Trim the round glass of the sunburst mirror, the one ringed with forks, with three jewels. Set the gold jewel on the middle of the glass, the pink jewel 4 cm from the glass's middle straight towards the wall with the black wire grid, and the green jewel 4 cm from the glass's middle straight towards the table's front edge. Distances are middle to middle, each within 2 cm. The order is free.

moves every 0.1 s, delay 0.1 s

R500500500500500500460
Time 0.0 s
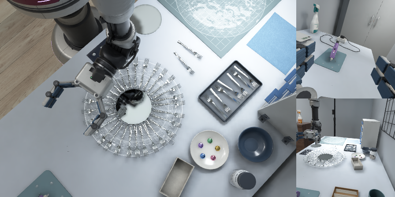C578 R445672272442507419418493557120e477586329

R507498499501498500460
R518494497503495499460
R532490494506492499460
R542486492508489498466
R549484491509487498500
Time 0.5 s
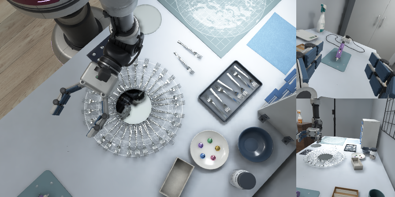C578 R452670271448511415415492551093e479582331

R554483490509485498500
R557482490510485498500
R558482490510484498500
R558481490511484498500
R558482490511484498500
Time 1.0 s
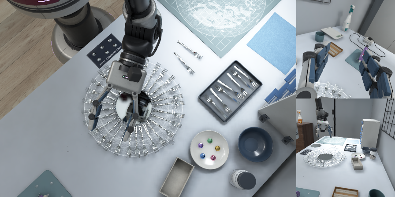C578 R478662266470526408405488528072e481567338

R558482489511484498500
R559484489510484497500
R560484489510484497500
R559486490510484498500
R560487490511484498500
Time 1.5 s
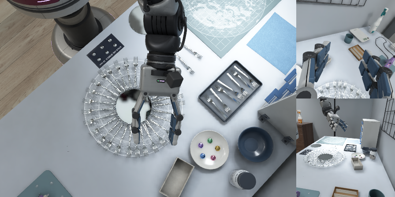C578 R508654260496544410401489499072e479554343

R560489490511483498500
R560491490511484497500
R559492490510484497500
R556495490510485497500
R552497491509486498500
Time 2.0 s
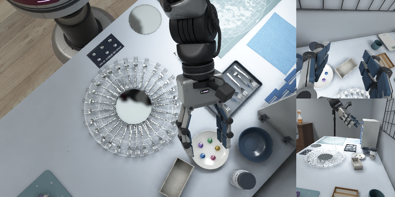C578 R533650256517557419403494475072e478553344

R544499492508488498500
R536500494506490498500
R523501496504494498500
R511501498502497499500
hold
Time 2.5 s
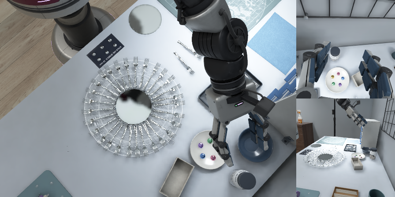C578 R550649253530564429408500460072e480558341

hold
hold
hold
hold
R500503500
R500508500e500508500
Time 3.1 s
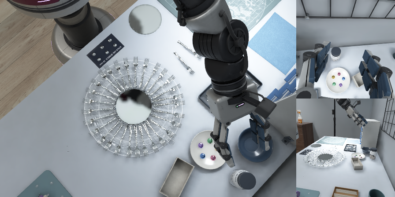C578 R550649253531564430408500460072e480559341

R500516500e500516500
R500524500e500523500
R500529500e501527499
R500529500e501527499
R500525500e500524500
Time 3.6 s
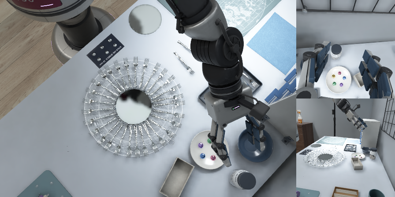C578 R550657253531564430408500460072e480567341

R500521499e499522500
R500522500e499523500
R500525500e500525500
R500525500e500525500
R500525500e500525500
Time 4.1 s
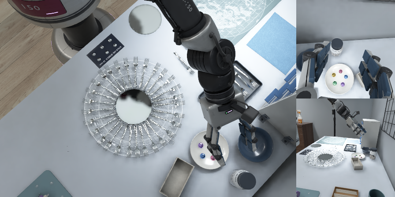C578 R550669253531564430408500460072e480578341

R500524500e500524500
R500521500e499522500
R500514500e498516501
hold
hold
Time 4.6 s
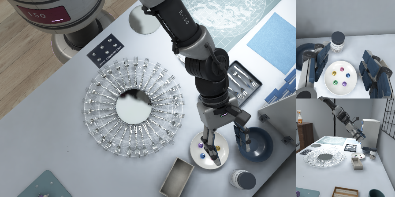C578 R550679253531564430408500460072e480589341

hold
hold
hold
R499510501500500500492
R497519501500499500500
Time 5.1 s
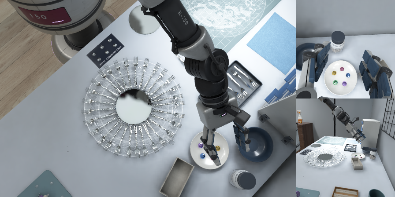C578 R550679253531564430408500460072e480589341

R496530502
R495533502500498500500
R495535503500498500500
R495533502500498500500
R496529502
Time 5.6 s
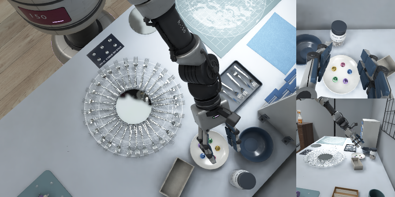C578 R548691254532564430409500458064e481596339

R496523501500499500500
R498514501
hold
hold
hold
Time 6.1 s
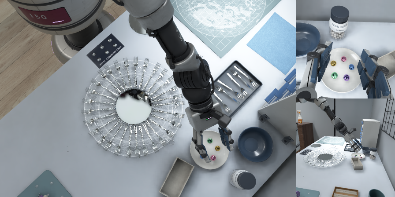C578 R547701255533564431410500457064e482601337

R500504504499500499460
R501509507498500499460
R501514510498500499460
R501514509498500499460
R500513508498500499460
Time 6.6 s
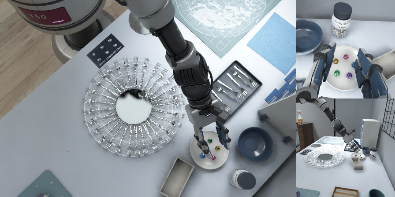C578 R547704257534562430410500457045e483603338

R501511508498500499467
R501511507498500499500
R501511506498500499500
R500510504
R500509503
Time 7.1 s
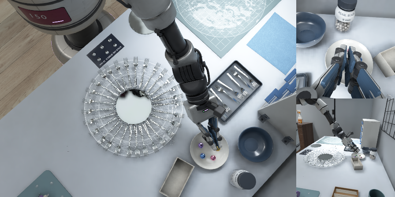C578 R548710261535559427410500457005e485608339

R500508502
R500507501
R500504500
R500502500
hold
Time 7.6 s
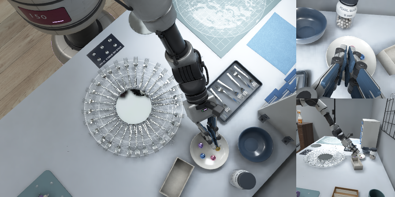C578 R548712261535559427410500457004e486610339

hold
R500503500500500500500
R500504499
R499504495
R498504489
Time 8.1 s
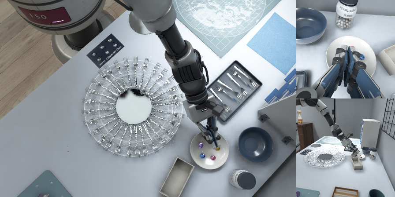C578 R548712261535559427410500457002e486610339

R498504484
R497504483
R498504483
R498504483
R499504486500500500500
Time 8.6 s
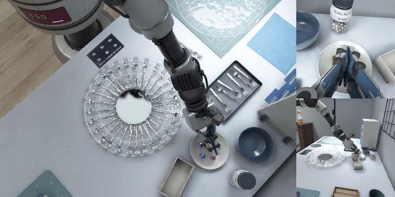C578 R547712254535559427410500457001e483613336

R501504489499500500500
R502504492498500500500
R503504492498500500500
R503504492498500499500
R503505493
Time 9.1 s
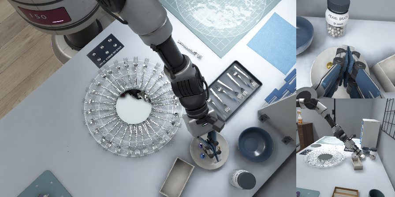C578 R548712250536557426410500457000e483616335

hold
R500506498
hold
R500506499
hold
R500506498
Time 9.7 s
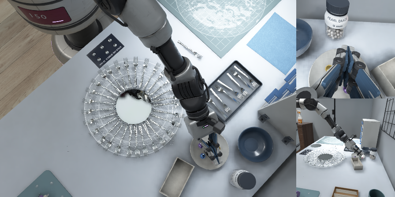C578 R549712249536556425410500457000e483618335

R500506498
hold
R501506497
R501505496
R501502497
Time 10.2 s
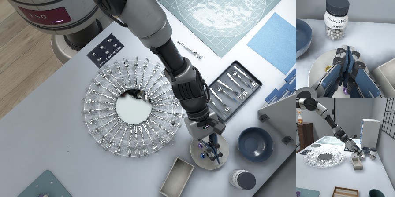C578 R549712248536556425410500457000e483619334

R499499499
R498499502
R497500504
R499502503
R500503501
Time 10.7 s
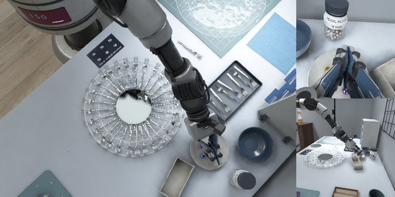C578 R548712248536556425410500457004e483617335

R501504499
R501504498
R502504496
R502503495
R501501496502500501500
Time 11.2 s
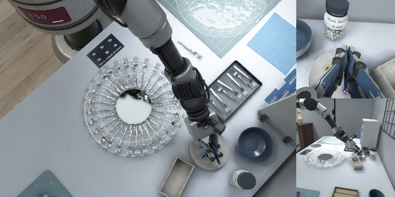C578 R549712248536556425410500457002e483618334

R500499498503500502500
R500498499
hold
hold
hold
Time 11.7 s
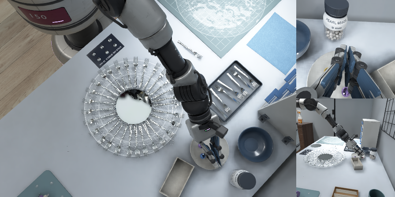C578 R549712247535559427410500457005e482618334

R500499500500500500520
R500499501
R500499501499500499500
R500500500
R503502496500500500500
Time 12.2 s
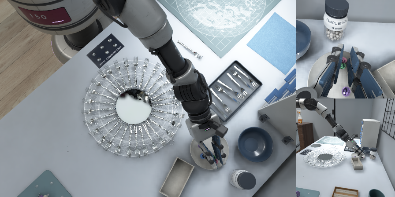C578 R549712247535558427410500457021e482618334

R505503492
R506504492
R503505495501500500500
hold
hold
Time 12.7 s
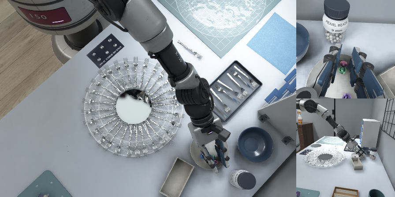C578 R551713244535559427410500457025e482622334

hold
R500495501
R499491502
R499490502
hold
R500499500
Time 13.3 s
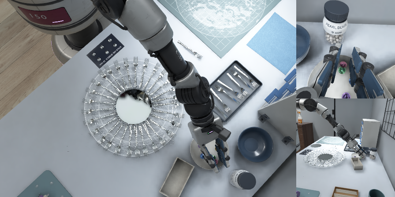C578 R550710245535559427410500457025e482619334

hold
hold
R498494505502500501531
R496489509503500502500
R494486513
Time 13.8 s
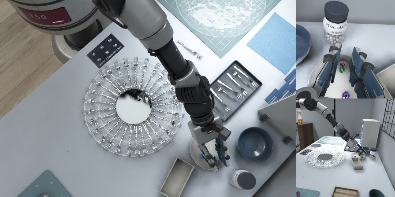C578 R550710246535560428410500457028e482618334

R492490515
R492493516501500500500
R493493515
R495495510
hold
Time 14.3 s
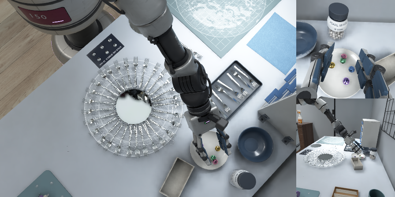C578 R547705253535562429410500456056e482607336

hold
hold
R501503498499500500460
R503507495498500499460
R503509494497500499460
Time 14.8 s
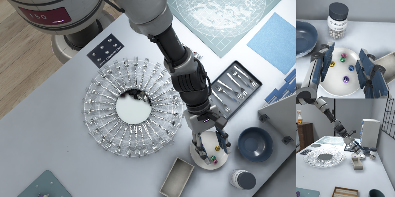C578 R547706252535561429410500456051e482607336

R503509493497500499460
R503508494498500499464
R503508494498500499500
R503508495498500499500
R502507496498500499500
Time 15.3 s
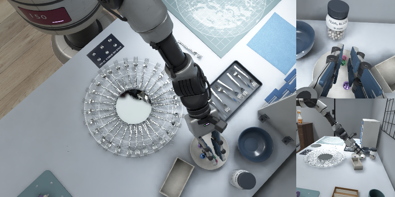C578 R548709250535558427410500457013e483613335

R502506497
R501506497499500499500
R501506498
R500508499
R501504498
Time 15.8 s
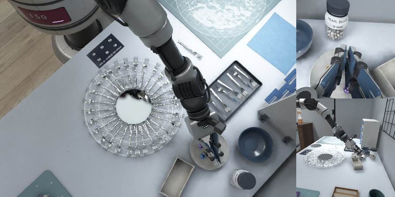C578 R549712248536556425410500457006e483617335

R501502497
R501500496
R501501496
R501498497502500501500
R501496498503500502500
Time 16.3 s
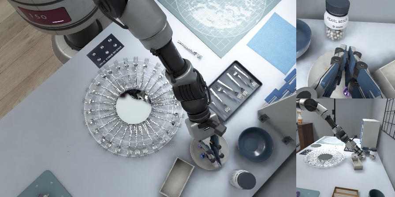C578 R549713247536557426410500457006e483620334

R501495499
hold
hold
hold
R499499501500500500519
R499499501500500499500
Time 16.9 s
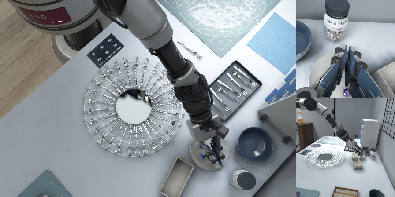C578 R550712247535559427410500456006e482619334

R499499501499500499500
R500500500
R502502496
R504503492501500501500
R503505491
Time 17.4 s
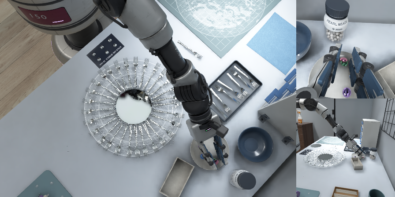C578 R550712246536558427410500456025e482619334

R503504494
hold
R501501500
hold
hold
R500501500500500500489
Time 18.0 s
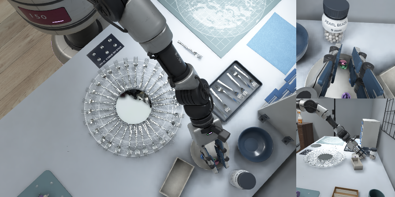C578 R551713244535559427410500457025e482622334

R499501499
hold
hold
hold
hold
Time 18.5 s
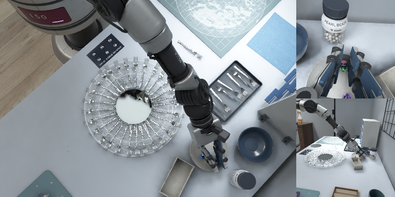C578 R550713244535559427410500456017e482623334

R500501500500500500495
hold
hold
R498494501
R495486503
R488478507500501500500
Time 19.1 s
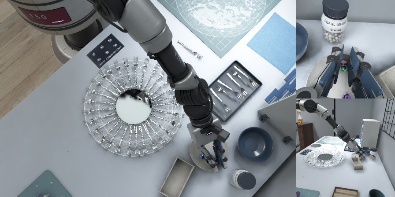C578 R550711244535558427410500456017e482620333

R480477513500502500500
R469483521500502500500
R460490527500503500500
R453496531500503500500
R450500533499503500500
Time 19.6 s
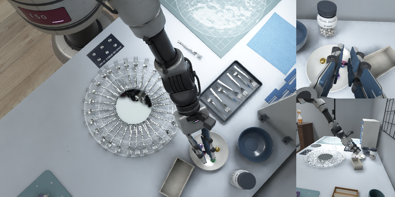C578 R535704254533558426409500459017e479600335

R448501534499503500500
R448502534499503500500
R449502533499504500500
R448503533
R451502531499503500500
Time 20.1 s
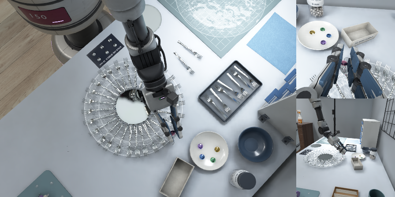C578 R514705269531557424407500463017e476591336

R454502529499503500500
R460504526
R467506522500502500500
R476508515
R483509510
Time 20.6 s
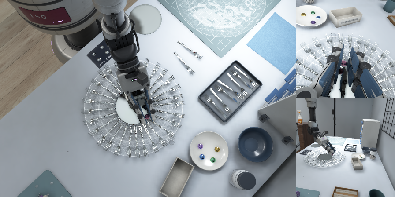C578 R494707282528556422406501466017e474588335

R491507505
hold
hold
hold
R500504500
R500508501
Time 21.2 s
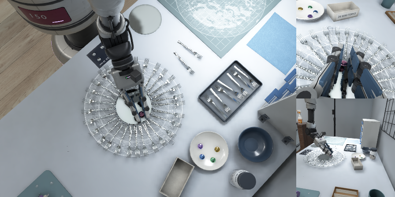C578 R492708283528556422406500466017e474590334

R500511501
R500509501
R500506500
hold
hold
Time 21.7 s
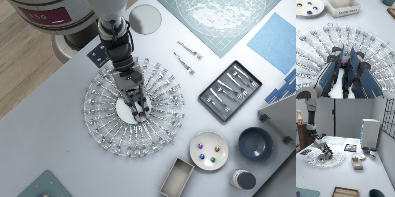C578 R492712284528556422406500466017e475594333

R500500500
hold
R500500500500500500510
R500500500500500500507
hold
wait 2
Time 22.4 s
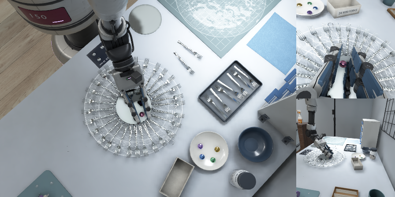C578 R492712284528556422406500466024e475594333

hold
R500499500
R500497500
R500493500
R500489500
R500489500
R500493500
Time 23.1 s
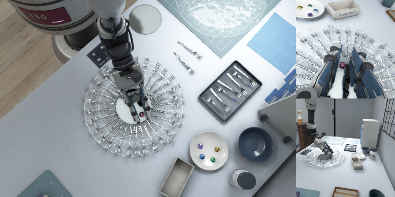C578 R492709284528556422406500466024e474590334

hold
hold
hold
R509492495500500500538
R519485490501499501500
R533481483501498501500
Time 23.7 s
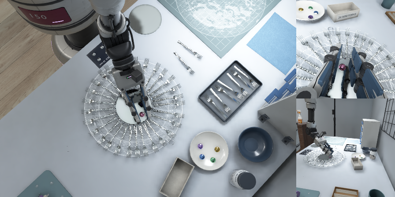C578 R494707283528556422406500466025e474589334

R539486479502498501500
R548491475502497501500
R552495473503497501500
R553498473503497501500
R553499472503497501500
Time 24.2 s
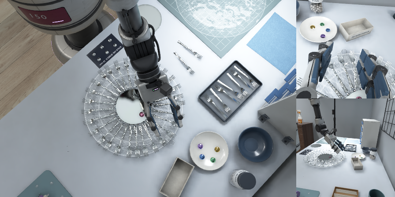C578 R516702270530560426407500462062e476586338

R554500472503497501500
R553500473502497501500
R549500475502497501500
R543501477502497500500
R535500481502497500500
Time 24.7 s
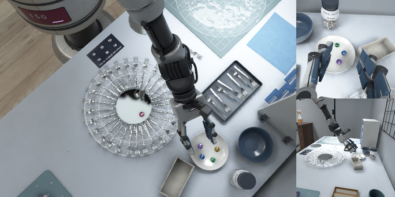C578 R540702258532564430409500458062e481597337

R527500485
R517500492
hold
hold
hold
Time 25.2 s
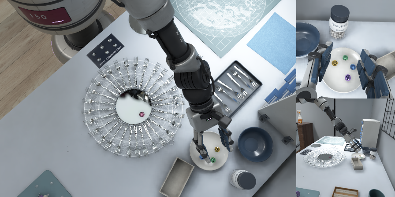C578 R547702254533564431410500457062e482602337

hold
hold
R503505500499500500460
R506509500498501499460
R509513500498501499460
R509512499498501499460
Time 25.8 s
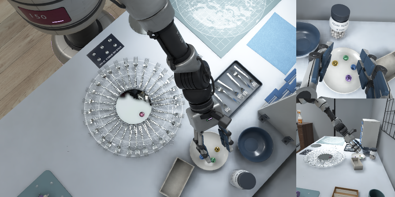C578 R549704254533563430409500457054e483606337

R508511499498501499460
R507510500497501499466
R507510500
R506511500498501499500
R505509499
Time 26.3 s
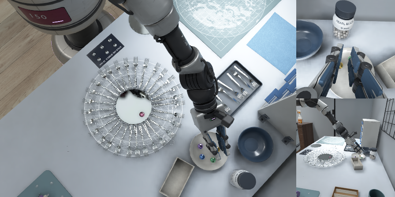C578 R552709254533560427409500459015e485613338

R503509500499501499500
R502507500
R501508500
R500505500
R499504500
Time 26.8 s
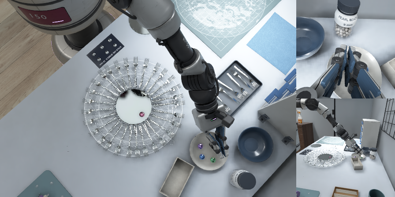C578 R553712254533559426408500460004e486618338

R495504498
R491504496
R487504494
R486504494
R487504494
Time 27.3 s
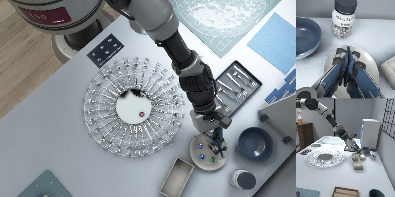C578 R551712253533558426408500460001e485617337

R487504494
R491504494500500500500
R495504493499500500500
R500504494
R501504493499500500500
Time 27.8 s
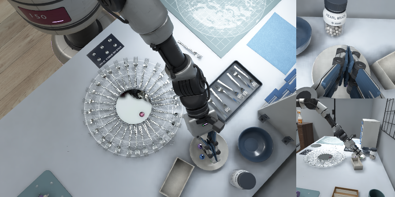C578 R547712250533558425409501459001e483617335

R502505494499500500500
R502505494
R501506497499500500500
hold
hold
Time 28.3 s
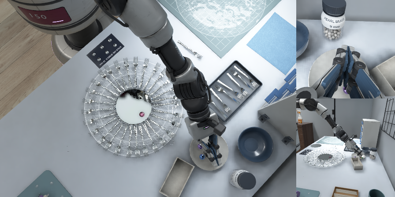C578 R548712247534556424409500460000e483619335

R499506500
hold
R500506499
R500506498
hold
R500506497
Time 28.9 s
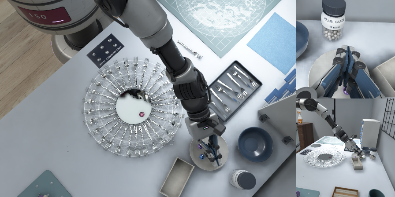C578 R548712247534555424409500460000e483619335

R500505497
R500502497
R499499499
R498499502
R498500504
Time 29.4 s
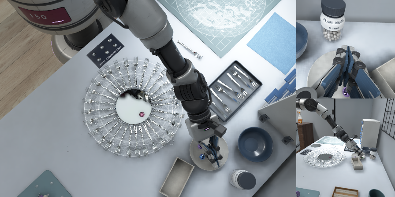C578 R548712246534556424409500460000e483620335

R499502504
R500504502
R500504499
R501504497
R501504496
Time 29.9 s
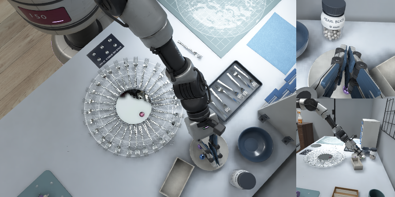C578 R548712247534556424409500460004e483619335

R501503495
R501501496502500501500
R500499498504500502500
R500498499
hold
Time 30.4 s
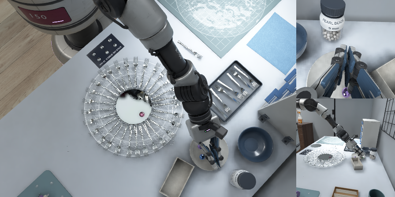C578 R548712246533559426409500460005e483620334

hold
hold
R500500500499500500520
R500499501
R500500502499500499500
hold
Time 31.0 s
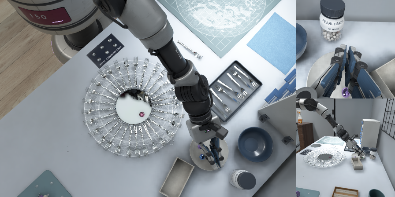C578 R548712246533558426409500460008e483619334

R502502497500500500500
R505503493501500501500
R505505492
R504504495
R501503498
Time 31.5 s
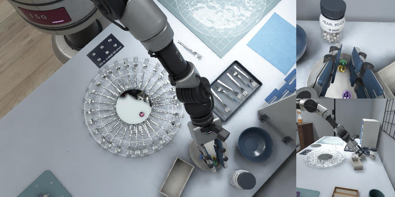C578 R550713244533559426409500460025e482623334

hold
hold
R500495501
R499491502
R499490502
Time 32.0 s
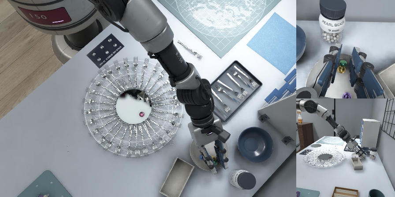C578 R550712244533559426409500459025e482623334

hold
R500499500
hold
hold
R498494505502500501531
R496489509504500501500
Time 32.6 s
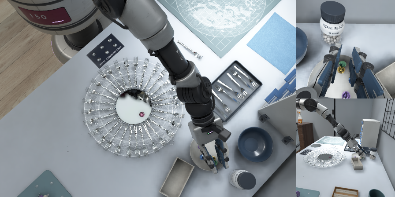C578 R550710244533559426409500460025e482620334

R494486514503500501500
R493490515
R493493516
R494493515
R495495511
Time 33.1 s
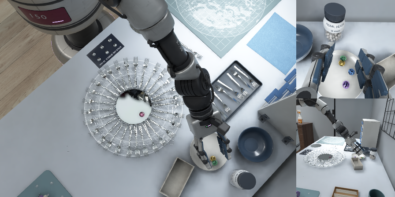C578 R547706251532561428409500459056e483608336

hold
hold
hold
hold
R501503497499500500460
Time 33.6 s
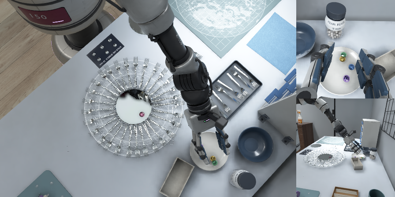C578 R546705253532561428409500460056e483606337

R503507495498500499460
R504509493498500499460
R504509493498500499460
R503508493497500499466
R503508495
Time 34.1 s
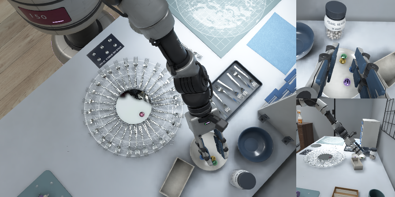C578 R548708250533559426409500460028e483612336

R503507495498500499500
R503507496498500499500
R502507496
R502507498
R501506499
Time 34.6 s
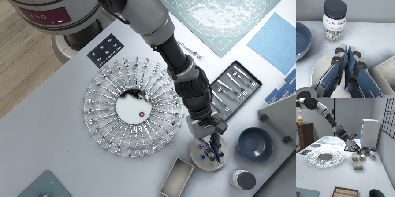C578 R549711248533556424409500460005e483618335

R500506499
R500505498
R501503496
R501500495
R501499495
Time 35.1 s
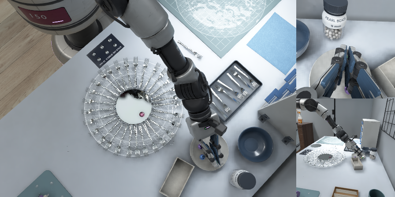C578 R549713247533556424408500460005e483621335

R501497496501500500500
R501496498503500501500
R500496499
R500497500
hold
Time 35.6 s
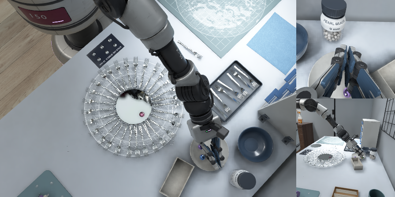C578 R549712246533559426409500460005e483620334

hold
R500500501500500500520
hold
R500499502499500500500
R500500500
R501502496
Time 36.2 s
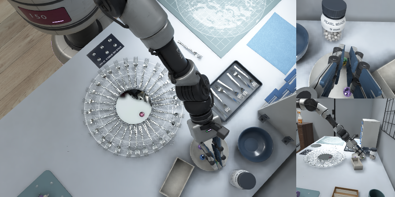C578 R549712246533558426408500460021e483619335

R503504491501500500500
R503505492
R503503495
R501503499
R501501499
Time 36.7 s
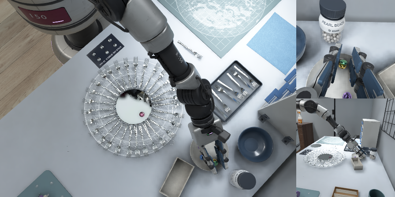C578 R550713244533559426408500460025e482623334

hold
hold
R499501499500500500490
R498501498
hold
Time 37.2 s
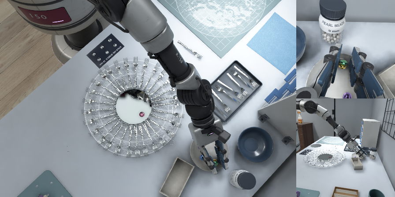C578 R550713243533559426408500460022e482624334

R499501499500500500494
hold
hold
R500501500500500500496
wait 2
R498494501
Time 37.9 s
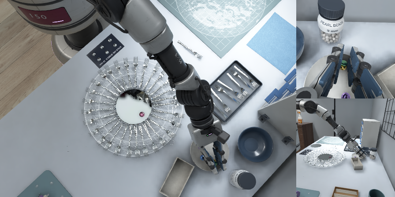C578 R550713243533558426408500460016e482624334

R496487503
R489478508500501500500
R481477514500502500500
R471482522500503500500
R463489528500503500500
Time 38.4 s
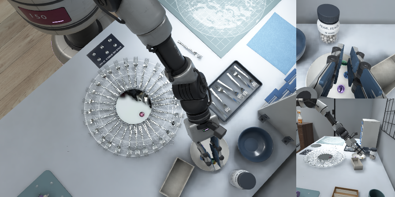C578 R545706247532558425408500461016e482613334

R456496533500503500500
R452499535500504500500
R451501536500504500500
R452501536499504500500
R451502537499504501500
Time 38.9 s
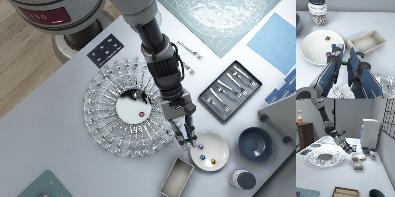C578 R524704263529558424406501465016e479595337

R452502536499504501500
R452502535499504500500
R452501535499504500500
R451501536499504500500
R452501536499504500500
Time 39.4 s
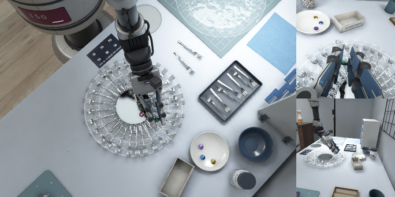C578 R500705281524557421404500471016e477587339

R453503534500504500500
R456506532500504500500
R464510526
R471514522499502501500
R482516513
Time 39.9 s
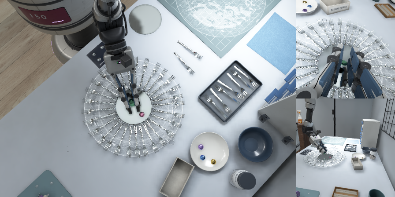C578 R483707295521556420403501475016e477589338

R489516508
R495511503500501500500
hold
hold
hold
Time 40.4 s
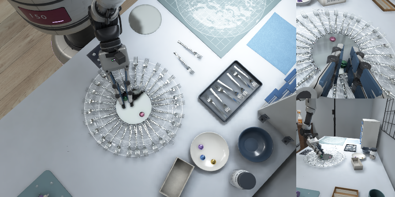C578 R478712298519556419403500476016e480596337

R500500500500500500510
R500500500500500500508
hold
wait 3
R500499500
R500497500
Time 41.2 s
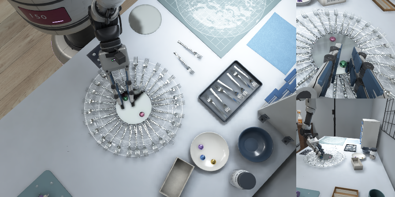C578 R478712298519556420403500476024e480596337

R500494500
R500489500
R500489500
R500493500
hold
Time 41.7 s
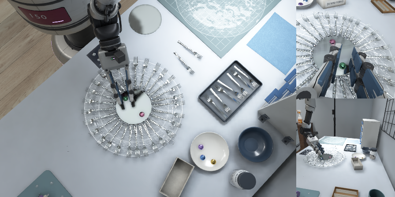C578 R478709298519556420403500476024e479592338

hold
hold
R508492495500499500538
R517485489501498500500
R529482481501498500500
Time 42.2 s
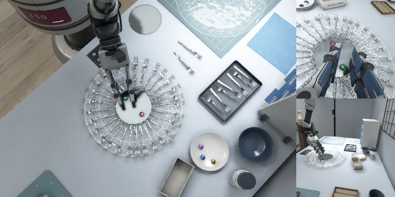C578 R481706296520556420403500475031e478589339

R536485477502497501500
R544490472502497501500
R547494470502496501500
R549498469502496500500
R550499469502496500500
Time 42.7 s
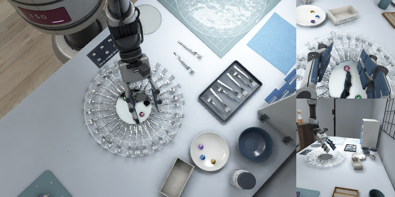C578 R501702283523559423404499471062e476583341

R549500470502496500500
R549500470502496500500
R549500469502496501500
R549500469502496501500
R549500469502496501500
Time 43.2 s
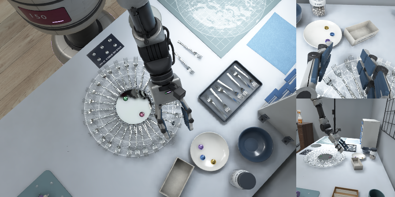C578 R524702268527562426406499465062e479589340

R547500470502496500500
R545500472502496500500
R539501476502497500500
R532500480501497500500
R524500485501498500500
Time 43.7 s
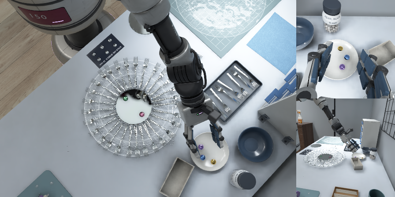C578 R543702256530564429408500461062e482600338

R514500491
R506501496
hold
hold
hold
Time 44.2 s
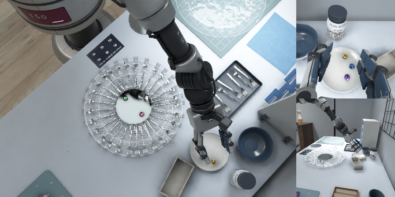C578 R547702253531565430409500460062e482603337

hold
hold
R498500499
hold
R499500499
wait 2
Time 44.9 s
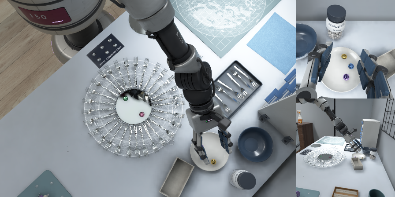C578 R546702253531564430409500460062e482603337

R497505497499501499460
R494509494498502499460
R491513492497502499460
R492512492497502499460
R493512493498502499460
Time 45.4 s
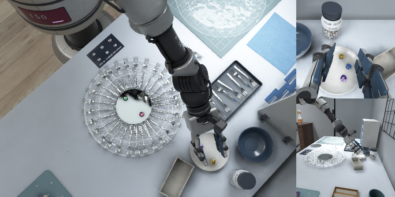C578 R544705251530562428408500461047e482606336

R494510493498502499465
R494510493498501499500
R494510494498501499500
R495510496
R497510497499501500500
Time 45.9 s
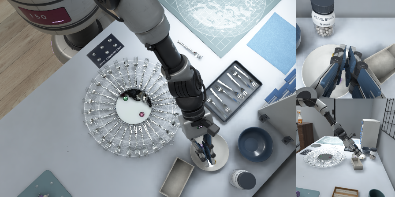C578 R541711248529560425407500464006e481612334

R499508498
R499507499
R500505500
hold
R504504502
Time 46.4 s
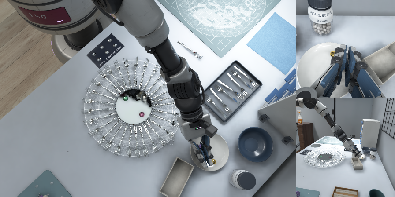C578 R541712247529559424407500464006e482614334

R509504503
R513504505
R513505505
R513505505
R513505505
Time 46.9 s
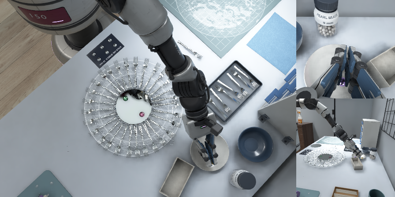C578 R545712248529558424406500465005e483616335

R510505502500500499500
R507505498499500499500
R504505495498500499500
R504505494
R501506497499500500500
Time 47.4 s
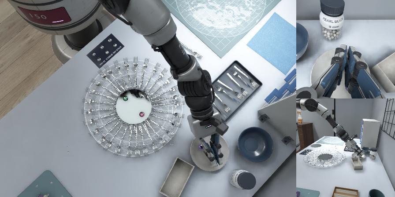C578 R549712248529557423406500465005e484620336

R500507499
R499507500
hold
R500507499
hold
R500507498
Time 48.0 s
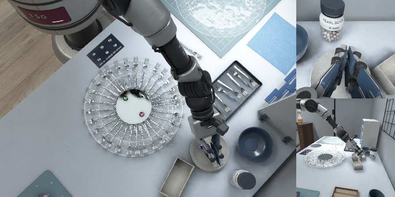C578 R549712247529555422406500465005e484621336

R500507498
R500507497
R500506496
R500503497
R499500499
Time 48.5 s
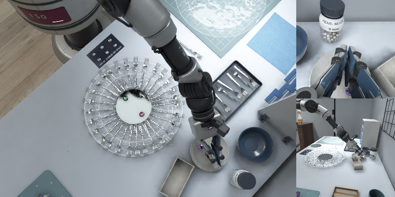C578 R549712246529556422406500465005e484622336

R498500502
R498500504
R498502504
R500504502
R500504499
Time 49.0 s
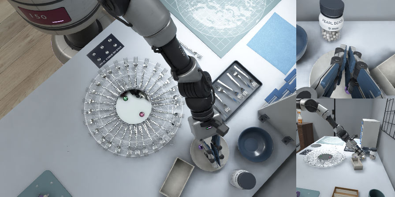C578 R549712247529556422406500465006e484621336

R501504497
R502504496
R502504495
R500502497502500501500
R500500498504500501500
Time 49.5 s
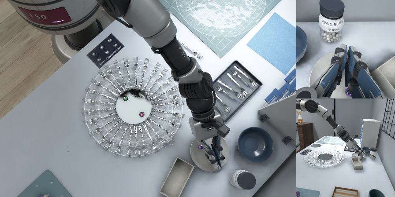C578 R549712246529556422406500465005e484622336

R500499498
R500499499
hold
hold
hold
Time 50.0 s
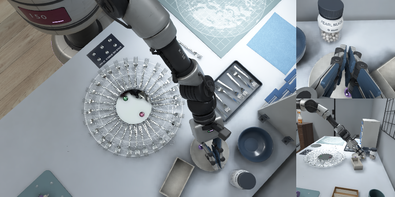C578 R549712245529559424406500465006e484622335

hold
R501499500
hold
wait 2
R500500501500500500519
R500499502499500500500
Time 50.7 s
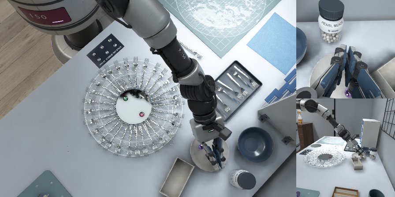C578 R550712245529559424406500465006e484622336

hold
R500500500
R500502495
R500504491501500500500
R501505491
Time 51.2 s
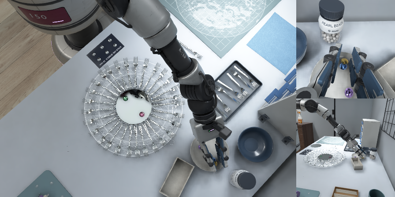C578 R550712245529558424406500465025e484622336

R501504494
hold
hold
hold
R500495501
R500490502
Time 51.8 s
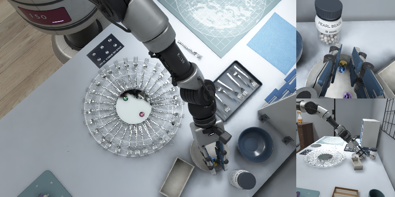C578 R550713243529559424406500465025e483625335

R500490502
hold
hold
R500500500
hold
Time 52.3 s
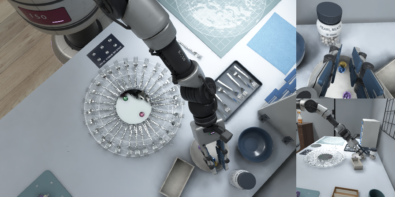C578 R550710243529559424406500465025e483622335

R499497503501500501531
R497492507503500501500
R496488512503500501500
R494487515
R494491516
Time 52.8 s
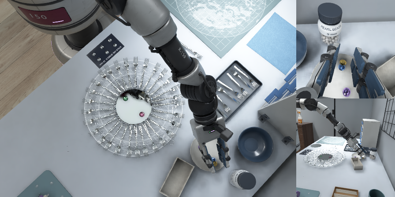C578 R549707246528561426406500465041e483614336

R493492516
R494494513
hold
hold
hold
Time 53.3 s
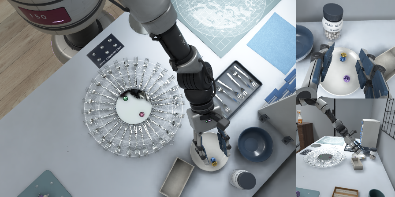C578 R547704252528561426406500465056e484608337

R500500500
R500500500500500500460
R501503497499499500460
R503507494498499500460
R503509492498500499460
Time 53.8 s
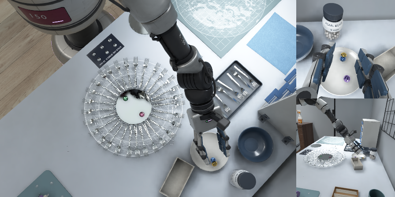C578 R547705252528561426407500464049e484608337

R504509492498500499467
R503508493498500499500
R503508494497500499500
R502507495
R502506495498500499500
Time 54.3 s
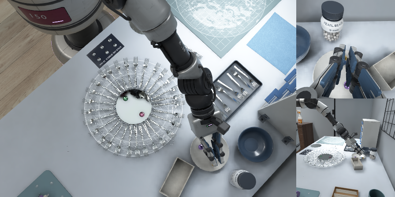C578 R548709248529558424407500464005e484616336

R502506496
R501507497499500499500
R501507498
R500507499
R501504498
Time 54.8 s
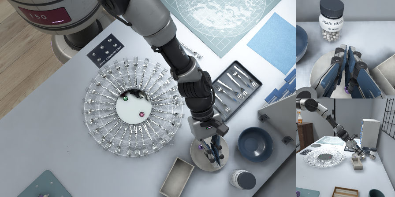C578 R549712247530556423407500464005e484620336

R500503498
R500503497
R500503497
R500501497502500501500
R500499498503500502500
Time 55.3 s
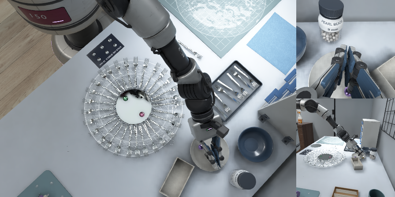C578 R549712246530556423407500464004e484622336

R500498499
hold
R501499501501500500500
hold
hold
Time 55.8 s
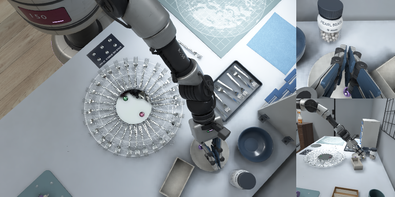C578 R549712245529559424407500464005e483621335

hold
R499499500499500500520
R499499501
R499499501499500499500
R500500500499500499500
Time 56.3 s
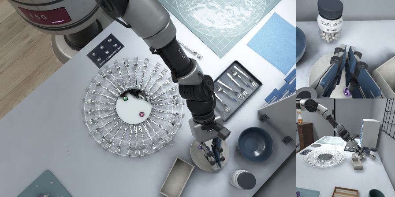C578 R549712246529558424407500464014e484620335

R502502496500500500500
R503503492501500501500
R504504492
R502505494
hold
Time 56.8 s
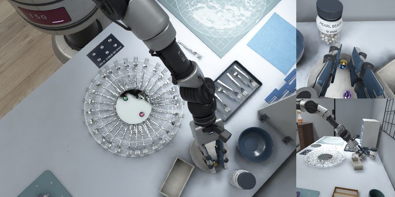C578 R550712243529559424406500465025e483624335

hold
hold
R499501499500500500488
R498501499
hold
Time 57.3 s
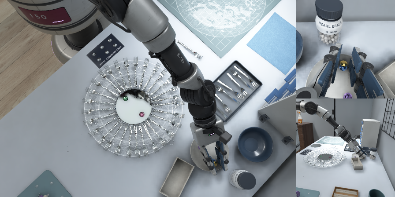C578 R550713243529559424407500464022e483625335

hold
hold
hold
R499501500500500500495
hold
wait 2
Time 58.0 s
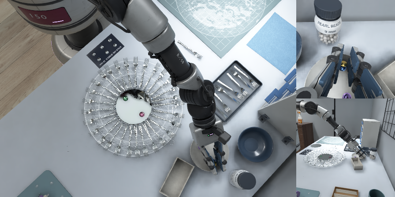C578 R550713243529559424407500464017e483625335

R498493501
R496486503
R489478508
R481478514
R469483522500501500500
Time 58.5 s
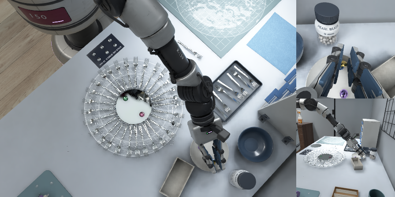C578 R547708245529559424407500464017e483618334

R460489528
R454495533499501500500
R452499535
R450502536
R450502536500501500500
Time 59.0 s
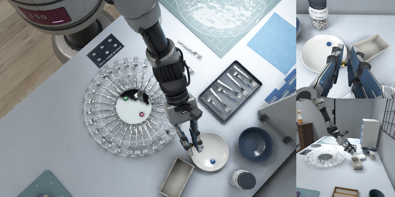C578 R528704259529558424406500465017e479598336

R450501536
R451501536499501500500
R450502536
R450502536499501500500
R452503534499501500500
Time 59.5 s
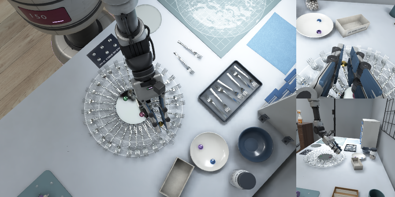C578 R505705276529557423406500465017e476588337

R456505532499501500500
R463510527
R471514521
R481517513
R488516508
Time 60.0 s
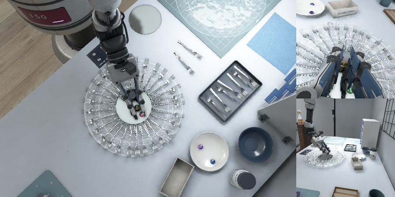C578 R487709290528556422406500466017e474591334

R495511503
hold
R500501500
hold
hold
R500500500500500500510
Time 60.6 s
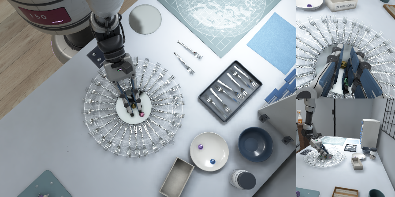C578 R485712291528556422406500466017e475594333

R500500500500500500507
hold
hold
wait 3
R500498500
R500494500
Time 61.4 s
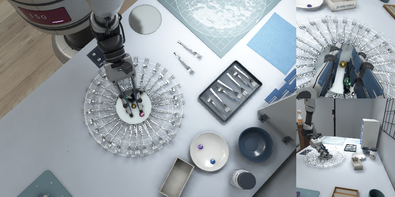C578 R485712291528556422406500466024e475594333

R500488500
R500488500
hold
hold
hold
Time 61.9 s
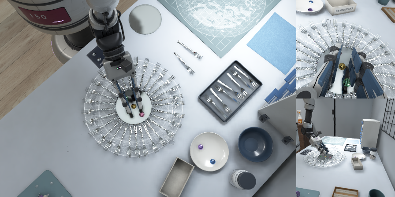C578 R485708291528556422406500466024e474590334

R500489500500500500540
R500477501500500500540
R499465503500500500540
R498461506500500500540
R497459508499500500540
R496461511500500500538
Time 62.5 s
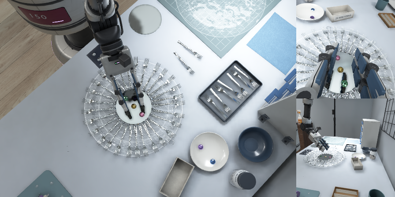C578 R485697292528556422406500466042e471579338

R496468511
R496475510
R498486506
R499494503
hold
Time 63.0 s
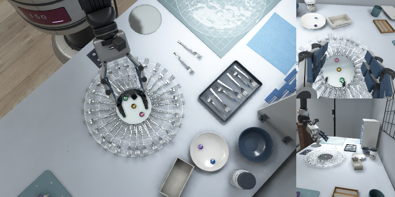C578 R483683297528556422406500466080e465565347

hold
hold
hold
hold
hold
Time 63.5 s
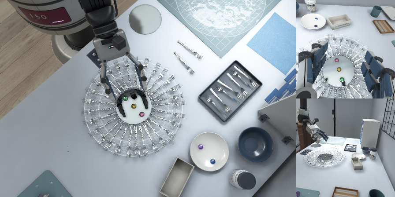C578 R483683296528556422406500466080e465565346

hold
hold
hold
hold
hold
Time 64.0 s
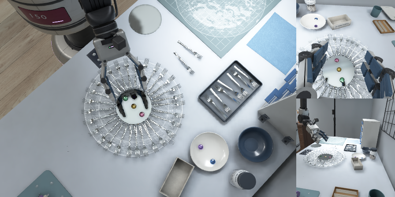C578 R483683296528556422406500466080e465565346

done
